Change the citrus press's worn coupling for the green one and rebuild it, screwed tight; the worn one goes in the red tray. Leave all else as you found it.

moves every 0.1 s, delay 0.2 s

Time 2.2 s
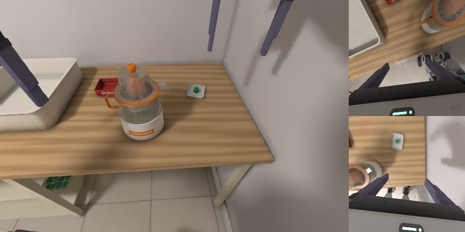C546 R541547355500600500598500482128e550506286 L412555316500600500598500482128e372499253 E511547

hold
B500500502
B501500508
B501500516
B502500523
R499500500e495504501 B502500531
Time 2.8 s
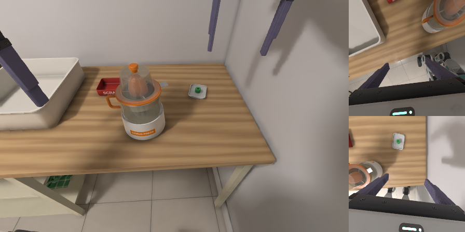C546 R540547355500600500598500482128e550506285 L412555315500600500598500482128e372499253 E511547

L499500500 B503500538
B503500545
R499500500 B504500551
Re503497499 L500500499 B504500557
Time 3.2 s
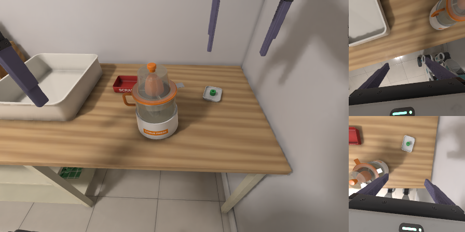C546 R540547355500600500598500482128e549507286 L412555315500600500598500482128e372500253 E511547

B505501562
R500499500 B505501567
L499500500 B505500571
R499500500 B505500574
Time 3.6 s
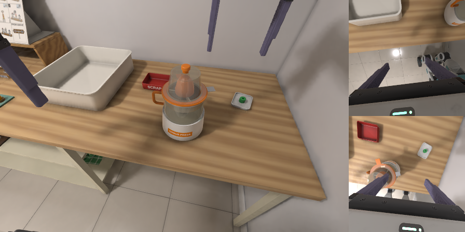C546 R540547355500600500598500482128e549506286 L412555315500600500598500482128e372500253 E511547

B506500577
B506501579
B506501580
B506500581
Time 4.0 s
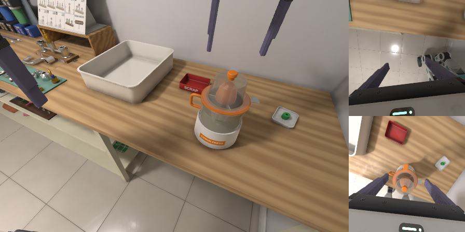C546 R540547355500600500598500482128e549506286 L412555315500600500598500482128e372500253 E511547

B506500581
B506500579
B505501577
B505501575
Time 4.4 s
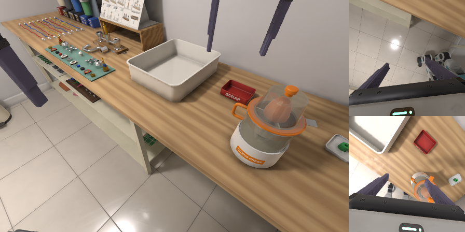C546 R540547355500600500598500482128e549506286 L412555315500600500598500482128e372500253 E511547

B505500572
B505500569
B505500564
B505500558
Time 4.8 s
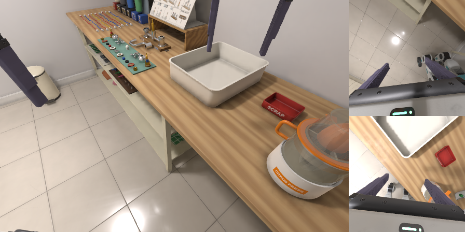C546 R540547355500600500598500482128e549506286 L412555315500600500598500482128e372500253 E511547

B504500553
L501500500 B503501547
B503501540
B503500533
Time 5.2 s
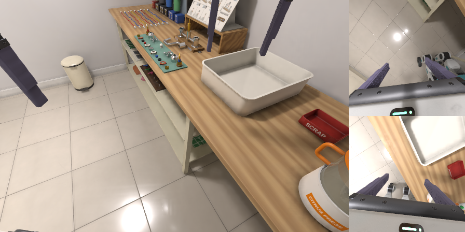C546 R540547355500600500598500482128e549506286 L412555315500600500598500482128e372500253 E511547

R502500501e498503501 B502500526
B501500518
L500500500 B500500511
R501500500e505496499 L501500501
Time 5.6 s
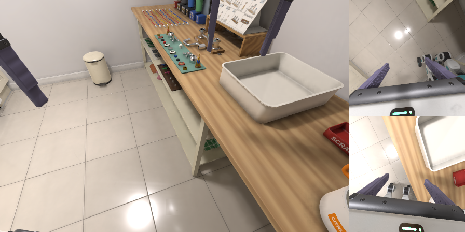C546 R540547355500600500598500482128e549507286 L412555315500600500598500482128e372500253 E511547

hold
hold
hold
hold
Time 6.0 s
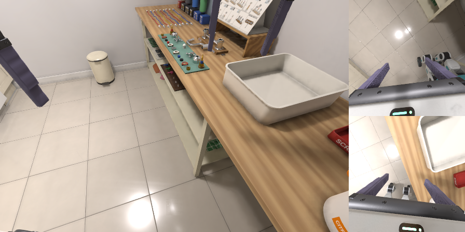C546 R541547355500600500598500482128e550506286 L412555316500600500598500482128e372499253 E511547

E490500
E467500
E436500
E404500
E378500
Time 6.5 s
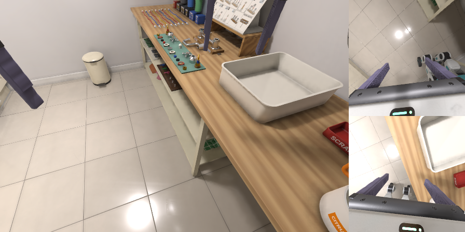C546 R531547358500600500599500490128e546506289 L406555309500600500599500490128e371499243 E506547

E360500
E354500
E359500
E376500
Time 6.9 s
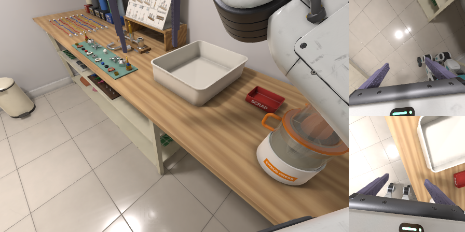C546 R461547356500600500591500542128e509506305 L379555250500600500591500542128e382499176 E475547

E402500
E436500
hold
hold
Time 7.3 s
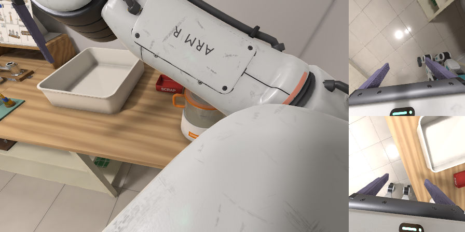C546 R403547320500600500558500582128e470506299 L385555187500600500558500582128e425499124 E445547

hold
hold
hold
hold
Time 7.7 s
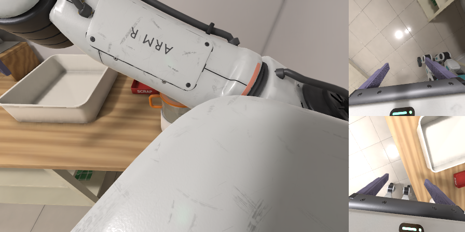C546 R396547313500600500551500586128e465506297 L389555178500600500551500586128e433499119 E441547

R501501502500502500460
R506505509498510499460e510491519
R511509518496520498460e516489531
R515512526495529498500e519492537
R517515529494534498476e520495537
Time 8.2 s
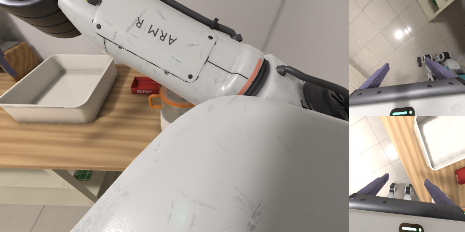C546 R399549317501600497564501576109e468503304 L389555178500600500551500586128e433499119 E441547

R519516530493535497500e521498535
R519515531493535497500e522500533
R520515530494536497500e525501534
R522515528495536497500e530501535
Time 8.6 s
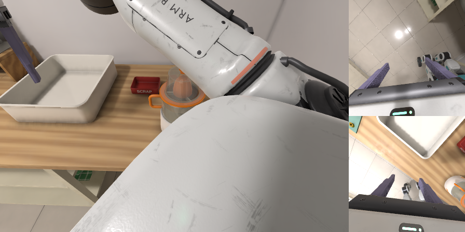C546 R407556330501599486594503533085e478502320 L389555178500600500551500586128e433499119 E441547

R524514526495536497500e535500534
R527513524496536497500e539500532
R531513522498536497500e543500531
R535513519499536497500e547501529
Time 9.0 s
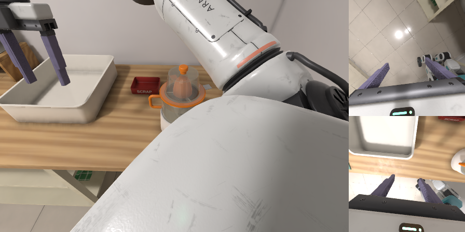C546 R417562342496598480597499477085e493502335 L389555178500600500551500586128e433499119 E441547

R540511515500536496500e550503526
R544510512501535495500e551504521
R548509507502534495500e551505517
R551509503503533494500e551506512
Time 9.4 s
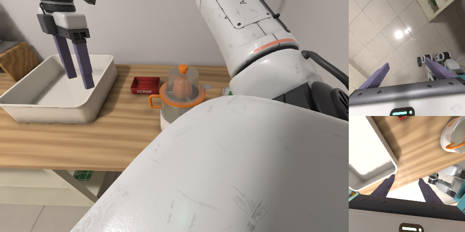C546 R435567349491598484571495430085e515503347 L389555178500600500551500586128e433499119 E441547

R552507500504530493500e547510509
R553505498504528493500
R551505497504527493500e540515504
R548505497504526493500e533518503
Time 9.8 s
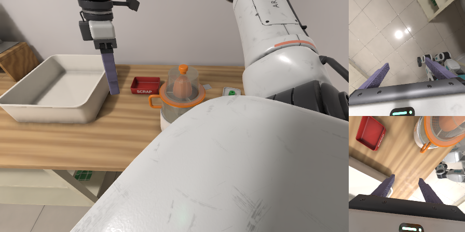C546 R458571350493600494530496405085e537507351 L389555178500600500551500586128e433499119 E441547

R537504498503520494500e524513501
R524502499502512496500e515506499
R512501500501506497500
R504500500
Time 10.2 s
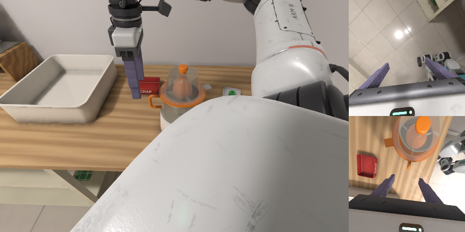C546 R474572349499600500500500400085e549513352 L389555178500600500551500586128e433499119 E441547

hold
hold
R503510500500500500460
R506521500500500500460
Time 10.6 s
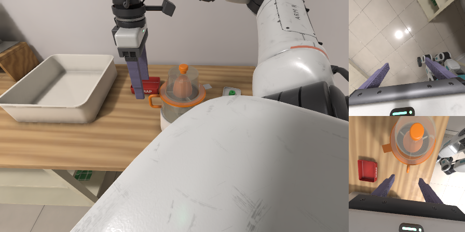C546 R475572349500600500498500400085e550513352 L389555178500600500551500586128e433499119 E441547

R507526499499500500460
R507527500
R507528500500500500462
R507527500
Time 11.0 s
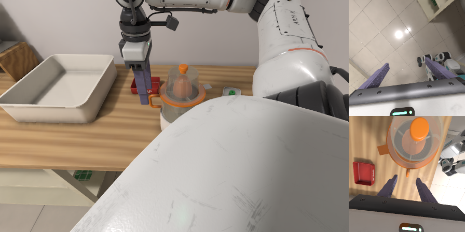C546 R478583349500600500498500400046e553518353 L389555178500600500551500586128e433499119 E441547

R506522499
R505516499e505512501
R503509500
hold
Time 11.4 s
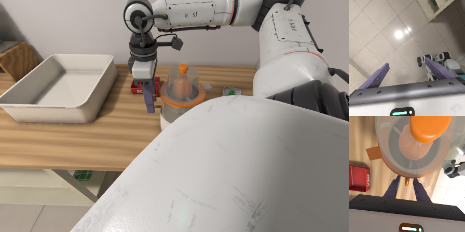C546 R480593349500600500498500400045e555524353 L389555178500600500551500586128e433499119 E441547

hold
R500499500500500500472
hold
hold
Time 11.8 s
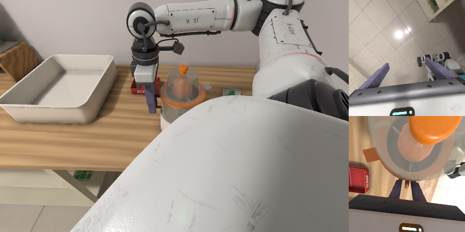C546 R481594349500600500498500400009e556524353 L389555178500600500551500586128e433499119 E441547

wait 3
R500486500
R500472502500499500500
R502468510500495499500
R504472519500490498500
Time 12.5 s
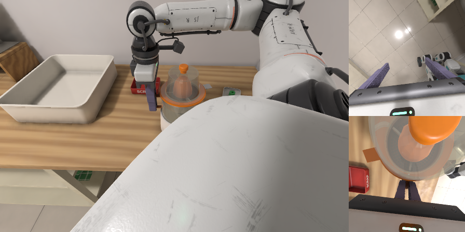C547 R481590349499600500498500400010e557524353 L389555178500600500551500586128e433499119 E441547

R507487529500486498500
R508502536501483499500
R509509538501482499500
R509511538501482498500
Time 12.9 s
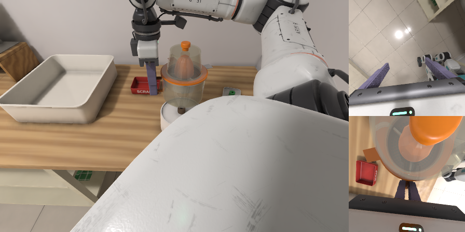C546 R483582359499600499516500401010e558525352 L389555178500600500551500586128e433499119 E441547

R508517537501483498500
R508526535501484498500
R506535528501487499500
R504541520502491499500
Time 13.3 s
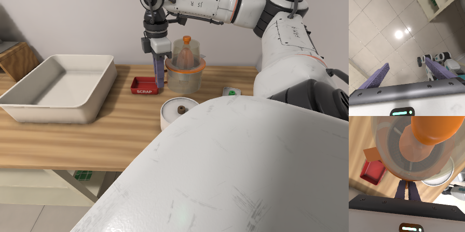C546 R486589375499600499542499409010e558527353 L389555178500600500551500586128e433499119 E441547

R503540514502494498500
R502535509502496498500
R501527504
R501520501502500499526
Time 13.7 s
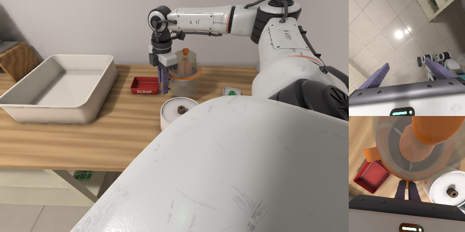C547 R488606384499600498554499416010e556530353 L389555178500600500551500586128e433499119 E441547

R500510500501500499500
hold
hold
hold
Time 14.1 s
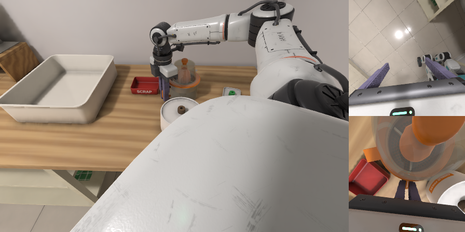C546 R488614384500600500555500417027e555530354 L389555178500600500551500586128e433499119 E441547

hold
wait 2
R500488500
R500474500
R500463500
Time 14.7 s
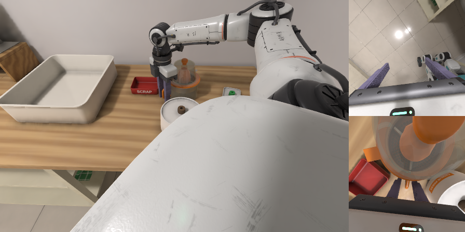C546 R488613384500600500555500417036e555530354 L389555178500600500551500586128e433499119 E441547

R500457498
R504461490501501498500
R510470480502501497500
R516483469502502495500
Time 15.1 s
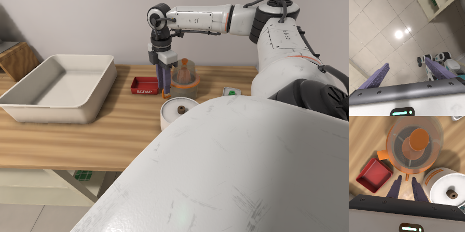C546 R488596383500600500555500416036e558528353 L389555178500600500551500586128e433499119 E441547

R520493461503503494500
R522498458503503494500
R522499457503503494500
R521499459503502493500
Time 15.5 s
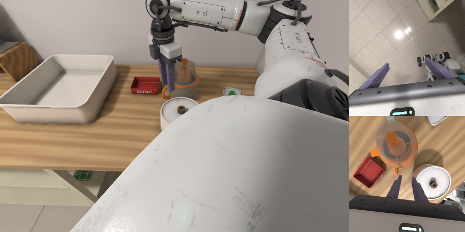C546 R496589369507600505552501415036e565531350 L389555178500600500551500586128e433499119 E441547

R519499462502502494500
R515499471501502495500
R510500481
R504500490500501498500
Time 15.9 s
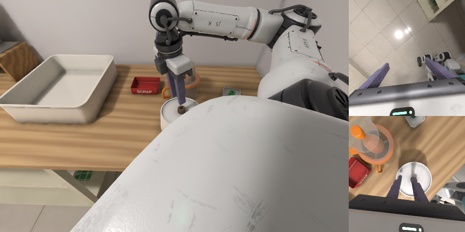C546 R505589352516598510549501413036e568533349 L389555178500600500551500586128e433499119 E441547

hold
hold
R500501500499500500500
R500502500
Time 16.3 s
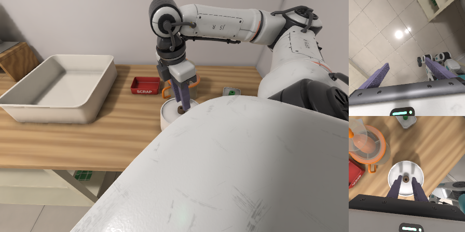C546 R506588348518598511548501412036e568533349 L389555178500600500551500586128e433499119 E441547

R499509500
R498516500
R498517500
R499513501
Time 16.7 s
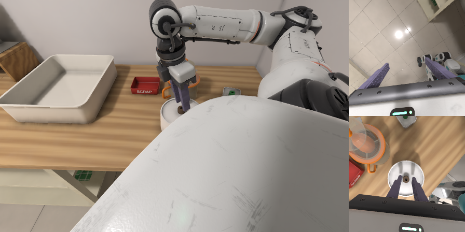C546 R506591348518598510548500412036e568533349 L389555178500600500551500586128e433499119 E441547

R500507500
hold
R500500500
R500499500500500500480
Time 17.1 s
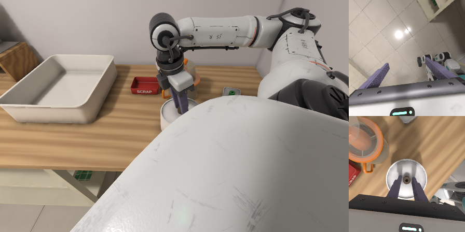C546 R506596348518598510548500412036e568534349 L389555178500600500551500586128e433499119 E441547

hold
R500500500
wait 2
R500500500
hold
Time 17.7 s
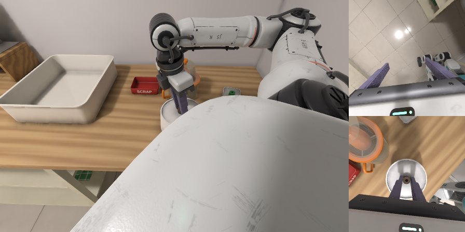C546 R506596348518598510548500412022e568534349 L389555178500600500551500586128e433499119 E441547

hold
R499486501500499500490
R497473505
R488478520500496500500
R478491536500492500500
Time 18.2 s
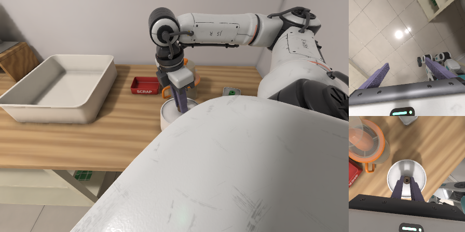C546 R505590349518598510549500413022e567533350 L389555178500600500551500586128e433499119 E441547

R473500545500490500500
R472505547501489500500
R472507547501489500500e474489507
R472507547501489501500e473489506
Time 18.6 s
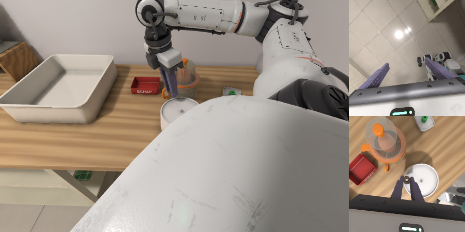C546 R494588367517598511561499420022e557529353 L389555178500600500551500586128e433499119 E441547

R472507547502489501500e472492505
R472509546502489501500e470494504
R473514545501489501500
R474519544501490500500
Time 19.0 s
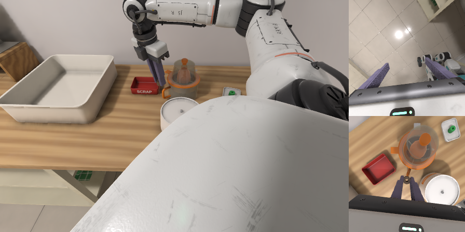C546 R482592388515598514573499431022e544524356 L389555178500600500551500586128e433499119 E441547

R476526541501491500500
R479531535501492501500
R487532523502495501500
R494530511502497501500
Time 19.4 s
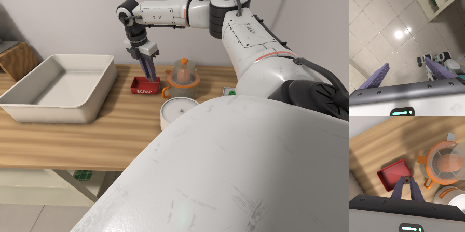C546 R472602405513598516581498442022e527527356 L389555178500600500551500586128e433499119 E441547

R498525503
R500520501500500500514
R500511500
hold
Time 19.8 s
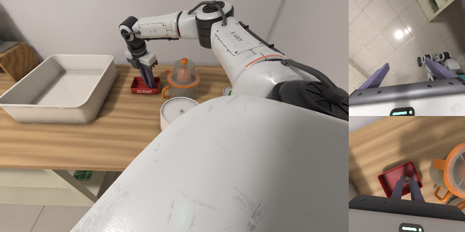C546 R470614408512598517583500444022e523532356 L389555178500600500551500586128e433499119 E441547

hold
R500500500
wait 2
R500486500
R502471500
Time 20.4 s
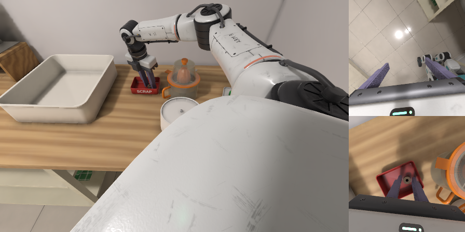C546 R470614408512598517583500444036e523532356 L389555178500600500551500586128e433499119 E441547

R509460498500500501500
R517455497499501501500
R523454498498502501500
R527456497498502501500
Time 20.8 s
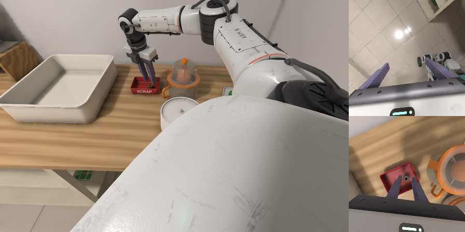C546 R473601408511598517583501444036e530526356 L389555178500600500551500586128e433499119 E441547

R529457496499502500500e527486497
R530457496498502500500
R533461496498502501500
R538468495498503501500
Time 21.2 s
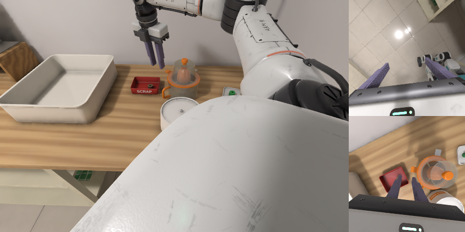C546 R485581406510598515581501441036e542521355 L389555178500600500551500586128e433499119 E441547

R545479494497504501500
R549490494497503501500
R551497494497503502500
R552502494497504502500
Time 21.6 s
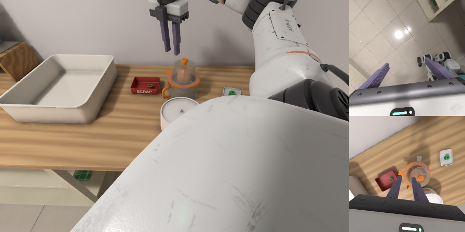C546 R503568404508599511578501438036e557524353 L389555178500600500551500586128e433499119 E441547

R550509494498504501500
R547518494498503501500
R543527494497503501500
R540533495497503501500
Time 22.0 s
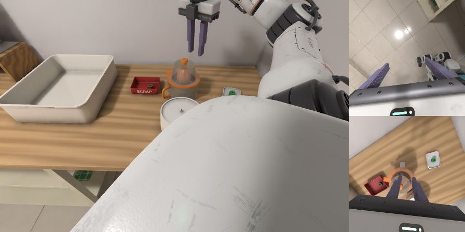C546 R525571401505600508575502434036e573535347 L389555178500600500551500586128e433499119 E441547

R538536495498502501500
R537536495498502501500
R537536495498503501500e523508479
R537536496498503501500e523504477
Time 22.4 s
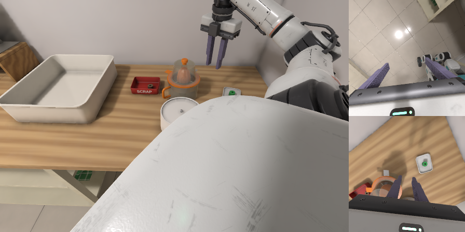C546 R543586399503600504572501431036e584545338 L389555178500600500551500586128e433499119 E441547

R537534496499503501500
R534532496499502501500
R525525496499501501500
R516516498499501501500
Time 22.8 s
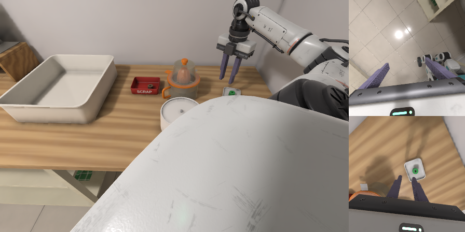C546 R560601397501600501569500428036e593548329 L389555178500600500551500586128e433499119 E441547

R508507499
hold
R500500500
hold
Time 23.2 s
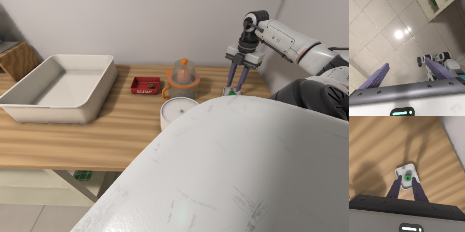C546 R566608396500600500568500427036e594548327 L389555178500600500551500586128e433499119 E441547

R500501500
R500509499
R500518498
R500518498e501505497
R500514498e501505497
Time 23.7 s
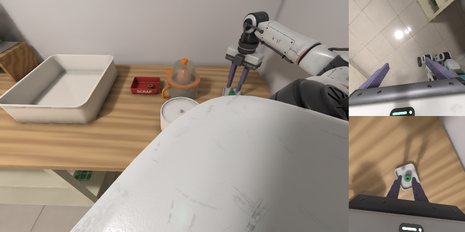C546 R566610396500600500568500427036e595549326 L389555178500600500551500586128e433499119 E441547

R500508499e500502500
Re500501500
hold
R500500500500499500480
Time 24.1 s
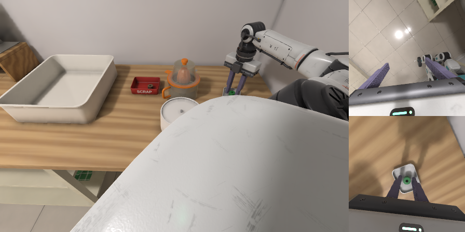C546 R566616395500600500568500427036e595550326 L389555178500600500551500586128e433499119 E441547

hold
hold
hold
hold
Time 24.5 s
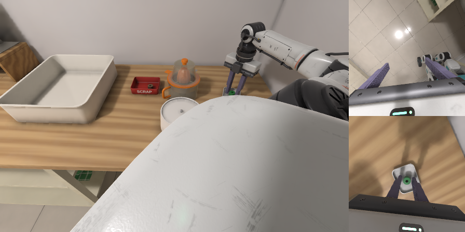C546 R566616395500600500569500428036e595550326 L389555178500600500551500586128e433499119 E441547

hold
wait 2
R497485497500501500490
R491471493
R479470484500503500500
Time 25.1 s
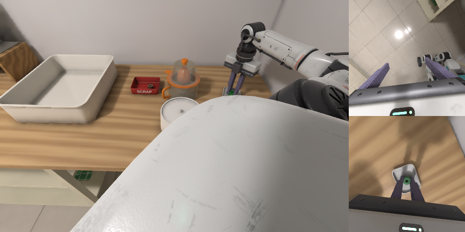C546 R566615395500600500569500428022e595550325 L389555178500600500551500586128e433499119 E441547

R468476476500504500500
R463480471499504500500e502490500
R462481470499505500500e501482503
R461481470499505500500e499482505
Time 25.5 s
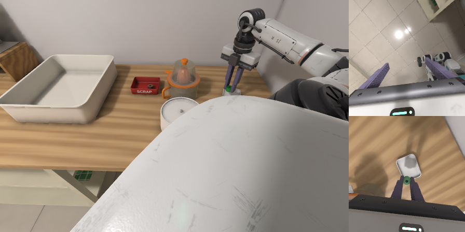C546 R555602387500600501566501425022e596547325 L389555178500600500551500586128e433499119 E441547

R461481470499505501500
R461482470499505501500
R461484470499504501500e489489514
R459487470499504500500
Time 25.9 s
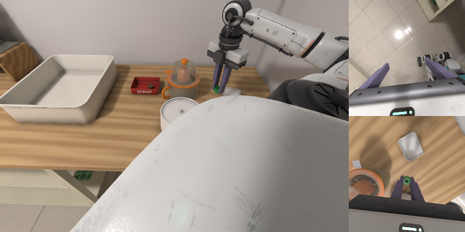C546 R538594373500600501559500420022e595541328 L389555178500600500551500586128e433499119 E441547

R459492469499505500500
R459496468499505501500
R460499469499505501500
R465502474500504501500
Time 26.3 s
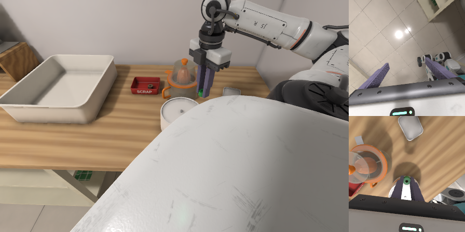C546 R520589360501600500554500416022e588537336 L389555178500600500551500586128e433499119 E441547

R471505479500503501500
R484510487
R494513496499501500500
R499508500
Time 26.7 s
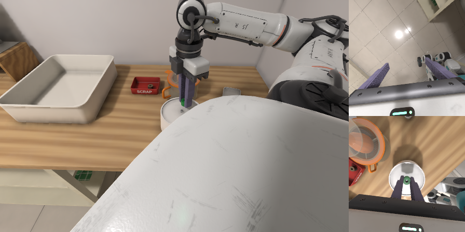C546 R506591349501600501549500413022e580535342 L389555178500600500551500586128e433499119 E441547

hold
hold
R500500500
R500502500
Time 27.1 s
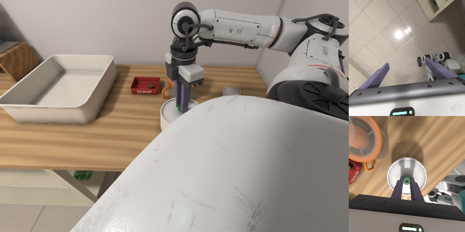C546 R505593348501600500548499413022e579535342 L389555178500600500551500586128e433499119 E441547

R501505500
R501505500
R500505500
R500505500
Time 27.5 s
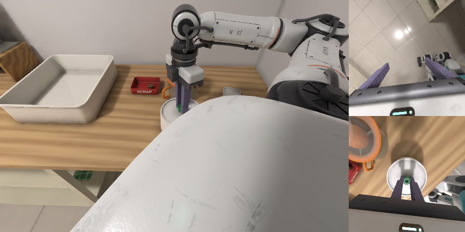C546 R506595348501600500548499413022e580535342 L389555178500600500551500586128e433499119 E441547

R500505500500500501514
hold
hold
hold
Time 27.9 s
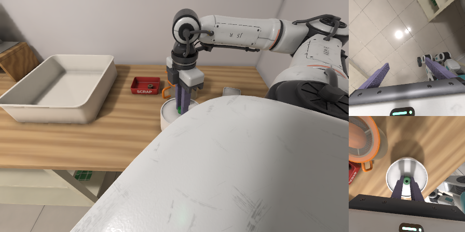C546 R506597349500600500548500413022e580535342 L389555178500600500551500586128e433499119 E441547

hold
hold
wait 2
R498487503
R494476510500499500540
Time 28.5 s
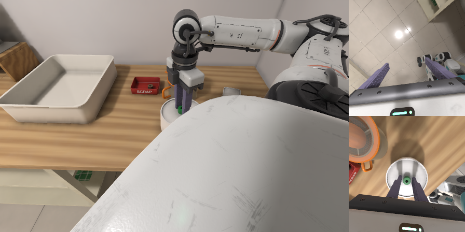C546 R506597348500600500549500413036e580535342 L389555178500600500551500586128e433499119 E441547

R486481524500498499540
R479492539500498499540
R476499545500497500540
R476501546501497501530
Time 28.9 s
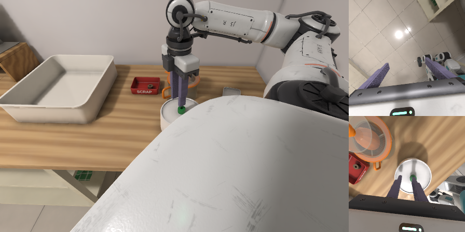C546 R500589359501600499550499414055e573534347 L389555178500600500551500586128e433499119 E441547

R476501545501497500500
R477502543501497500500e469495512 Le500500500
R483507532
R490511519
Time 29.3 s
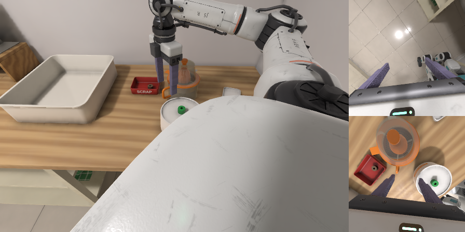C546 R489590378501600499555499416085e559533353 L389555178500600500551500586128e433499119 E441547

R496509508
R499503503
hold
hold
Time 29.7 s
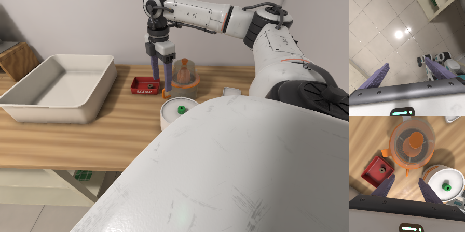C546 R486593383500600500555500416085e555533354 L389555178500600500551500586128e433499119 E441547

R501510500500499500460
R502520501500499500460
R503525502500500500460
R502526501
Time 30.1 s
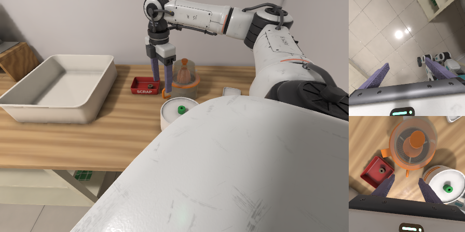C546 R487598384500600500555500417085e556534354 L389555178500600500551500586128e433499119 E441547

R502527501
R502526501500500500464
R502522501
R501515501
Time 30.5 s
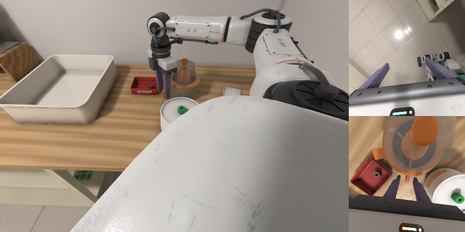C546 R488609384500600500555499417045e556536354 L389555178500600500551500586128e433499119 E441547

R500507501
R500502500
hold
R500500500500500500472
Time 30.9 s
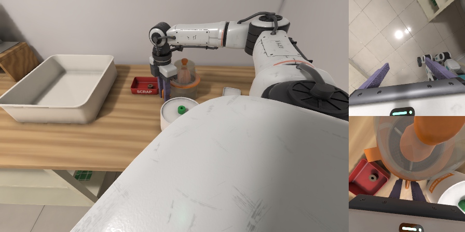C546 R488614384500600500555500417028e556537354 L389555178500600500551500586128e433499119 E441547

hold
hold
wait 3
R500485499
R500469497500501500500
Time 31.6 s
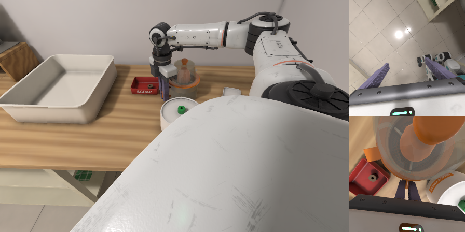C546 R488614384500600500555500417010e556537354 L389555178500600500551500586128e433499119 E441547

R499457492501504499500
R497452486501507499500
R496454480501510499500
R495460475500512499500
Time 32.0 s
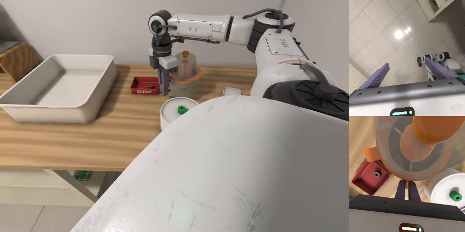C546 R488600382499600500551500414010e558534353 L389555178500600500551500586128e433499119 E441547

R494473468500515499500
R492485463500517498500
R492492462500518498500
R492495461500518499500
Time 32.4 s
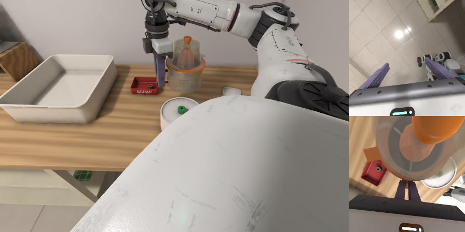C546 R485585369499600500532500405010e558533353 L389555178500600500551500586128e433499119 E441547

R492499462500517499500e494495501
R493503465499516499500
R496509478499510498500
R498514490499504498500
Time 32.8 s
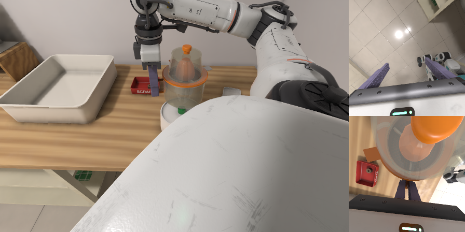C546 R482584353499600500505501400010e556531354 L389555178500600500551500586128e433499119 E441547

R500510497
hold
hold
R500499500
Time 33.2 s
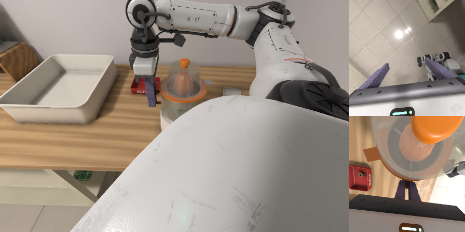C547 R481589349499600500498500400010e556532354 L389555178500600500551500586128e433499119 E441547

R500500500500500498500
R500501500
R500502499500500498500
R500503499
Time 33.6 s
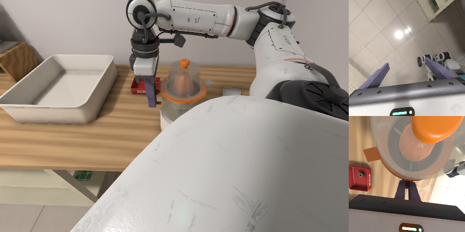C546 R481589349499600500498500400010e555532354 L389555178500600500551500586128e433499119 E441547

R501503500
R501503500500500498500
R500503500
R500503500
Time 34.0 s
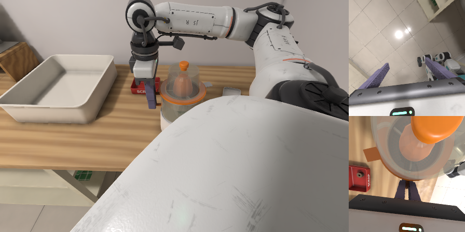C546 R481591349500600500498500400010e555533354 L389555178500600500551500586128e433499119 E441547

R501503500
R501503500
R500503500
hold
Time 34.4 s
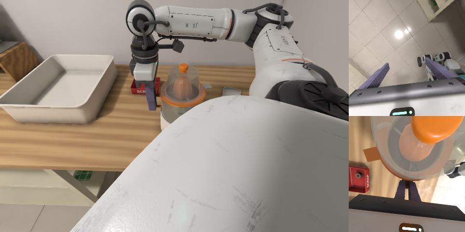C546 R481593349500600500498500400010e555533354 L389555178500600500551500586128e433499119 E441547

R501500499
hold
hold
R500502500500500500526
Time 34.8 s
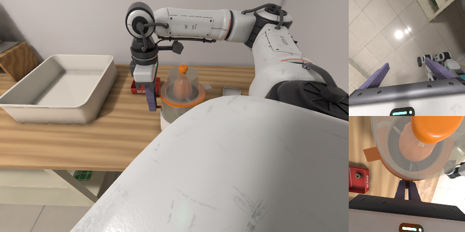C546 R481594349501600500498500400010e555533354 L389555178500600500551500586128e433499119 E441547

hold
hold
hold
hold
hold
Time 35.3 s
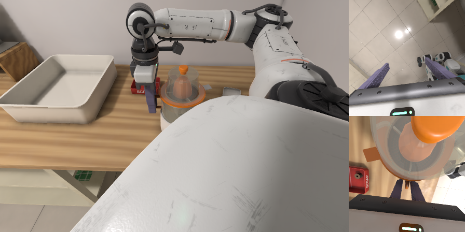C546 R481594349501600500498500400036e555533354 L389555178500600500551500586128e433499119 E441547

R498498500500500500540
R487493500500500499540
R475488500500500498528
R466483500500500494500
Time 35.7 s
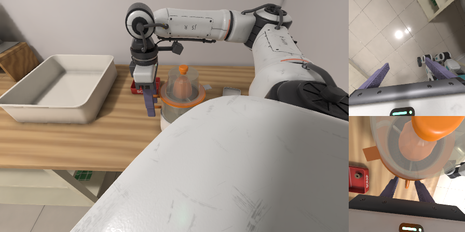C546 R478593349501600500498500400076e552533355 L389555178500600500551500586128e433499119 E441547

R464480501500500489500
R467480501500500485500e435483498
R473482500500500484500e438476491
R480485500500500487500e452476488
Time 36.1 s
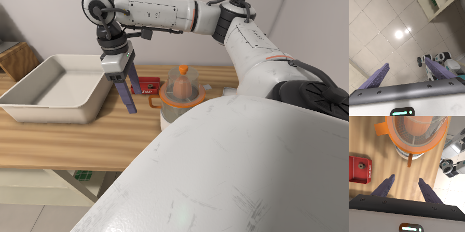C546 R464585349517599499498499400085e527528356 L389555178500600500551500586128e433499119 E441547

R487489500500500491500e468482489
R494494501
R498499501
R500501501501500500500
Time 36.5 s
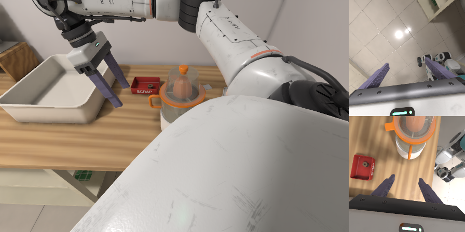C546 R457580349531595498498499400085e511520352 L389555178500600500551500586128e433499119 E441547

R500500500
hold
hold
hold
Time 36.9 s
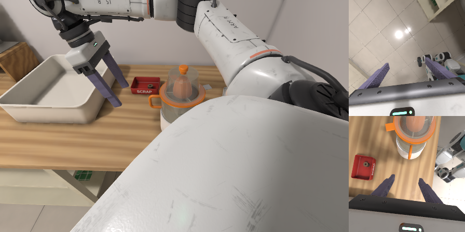C546 R457580349531595499498500400085e511520352 L389555178500600500551500586128e433499119 E441547

hold
hold
hold
hold
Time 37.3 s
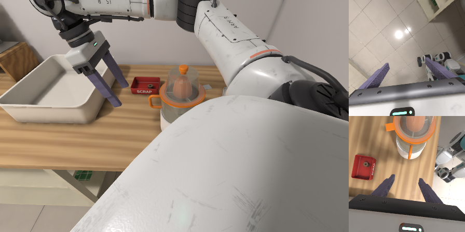C546 R457580349531595499498500400085e511520352 L389555178500600500551500586128e433499119 E441547

hold
hold
hold
hold
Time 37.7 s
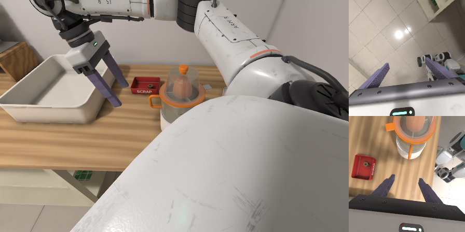C546 R457580349531595499498500400085e511520352 L389555178500600500551500586128e433499119 E441547

done
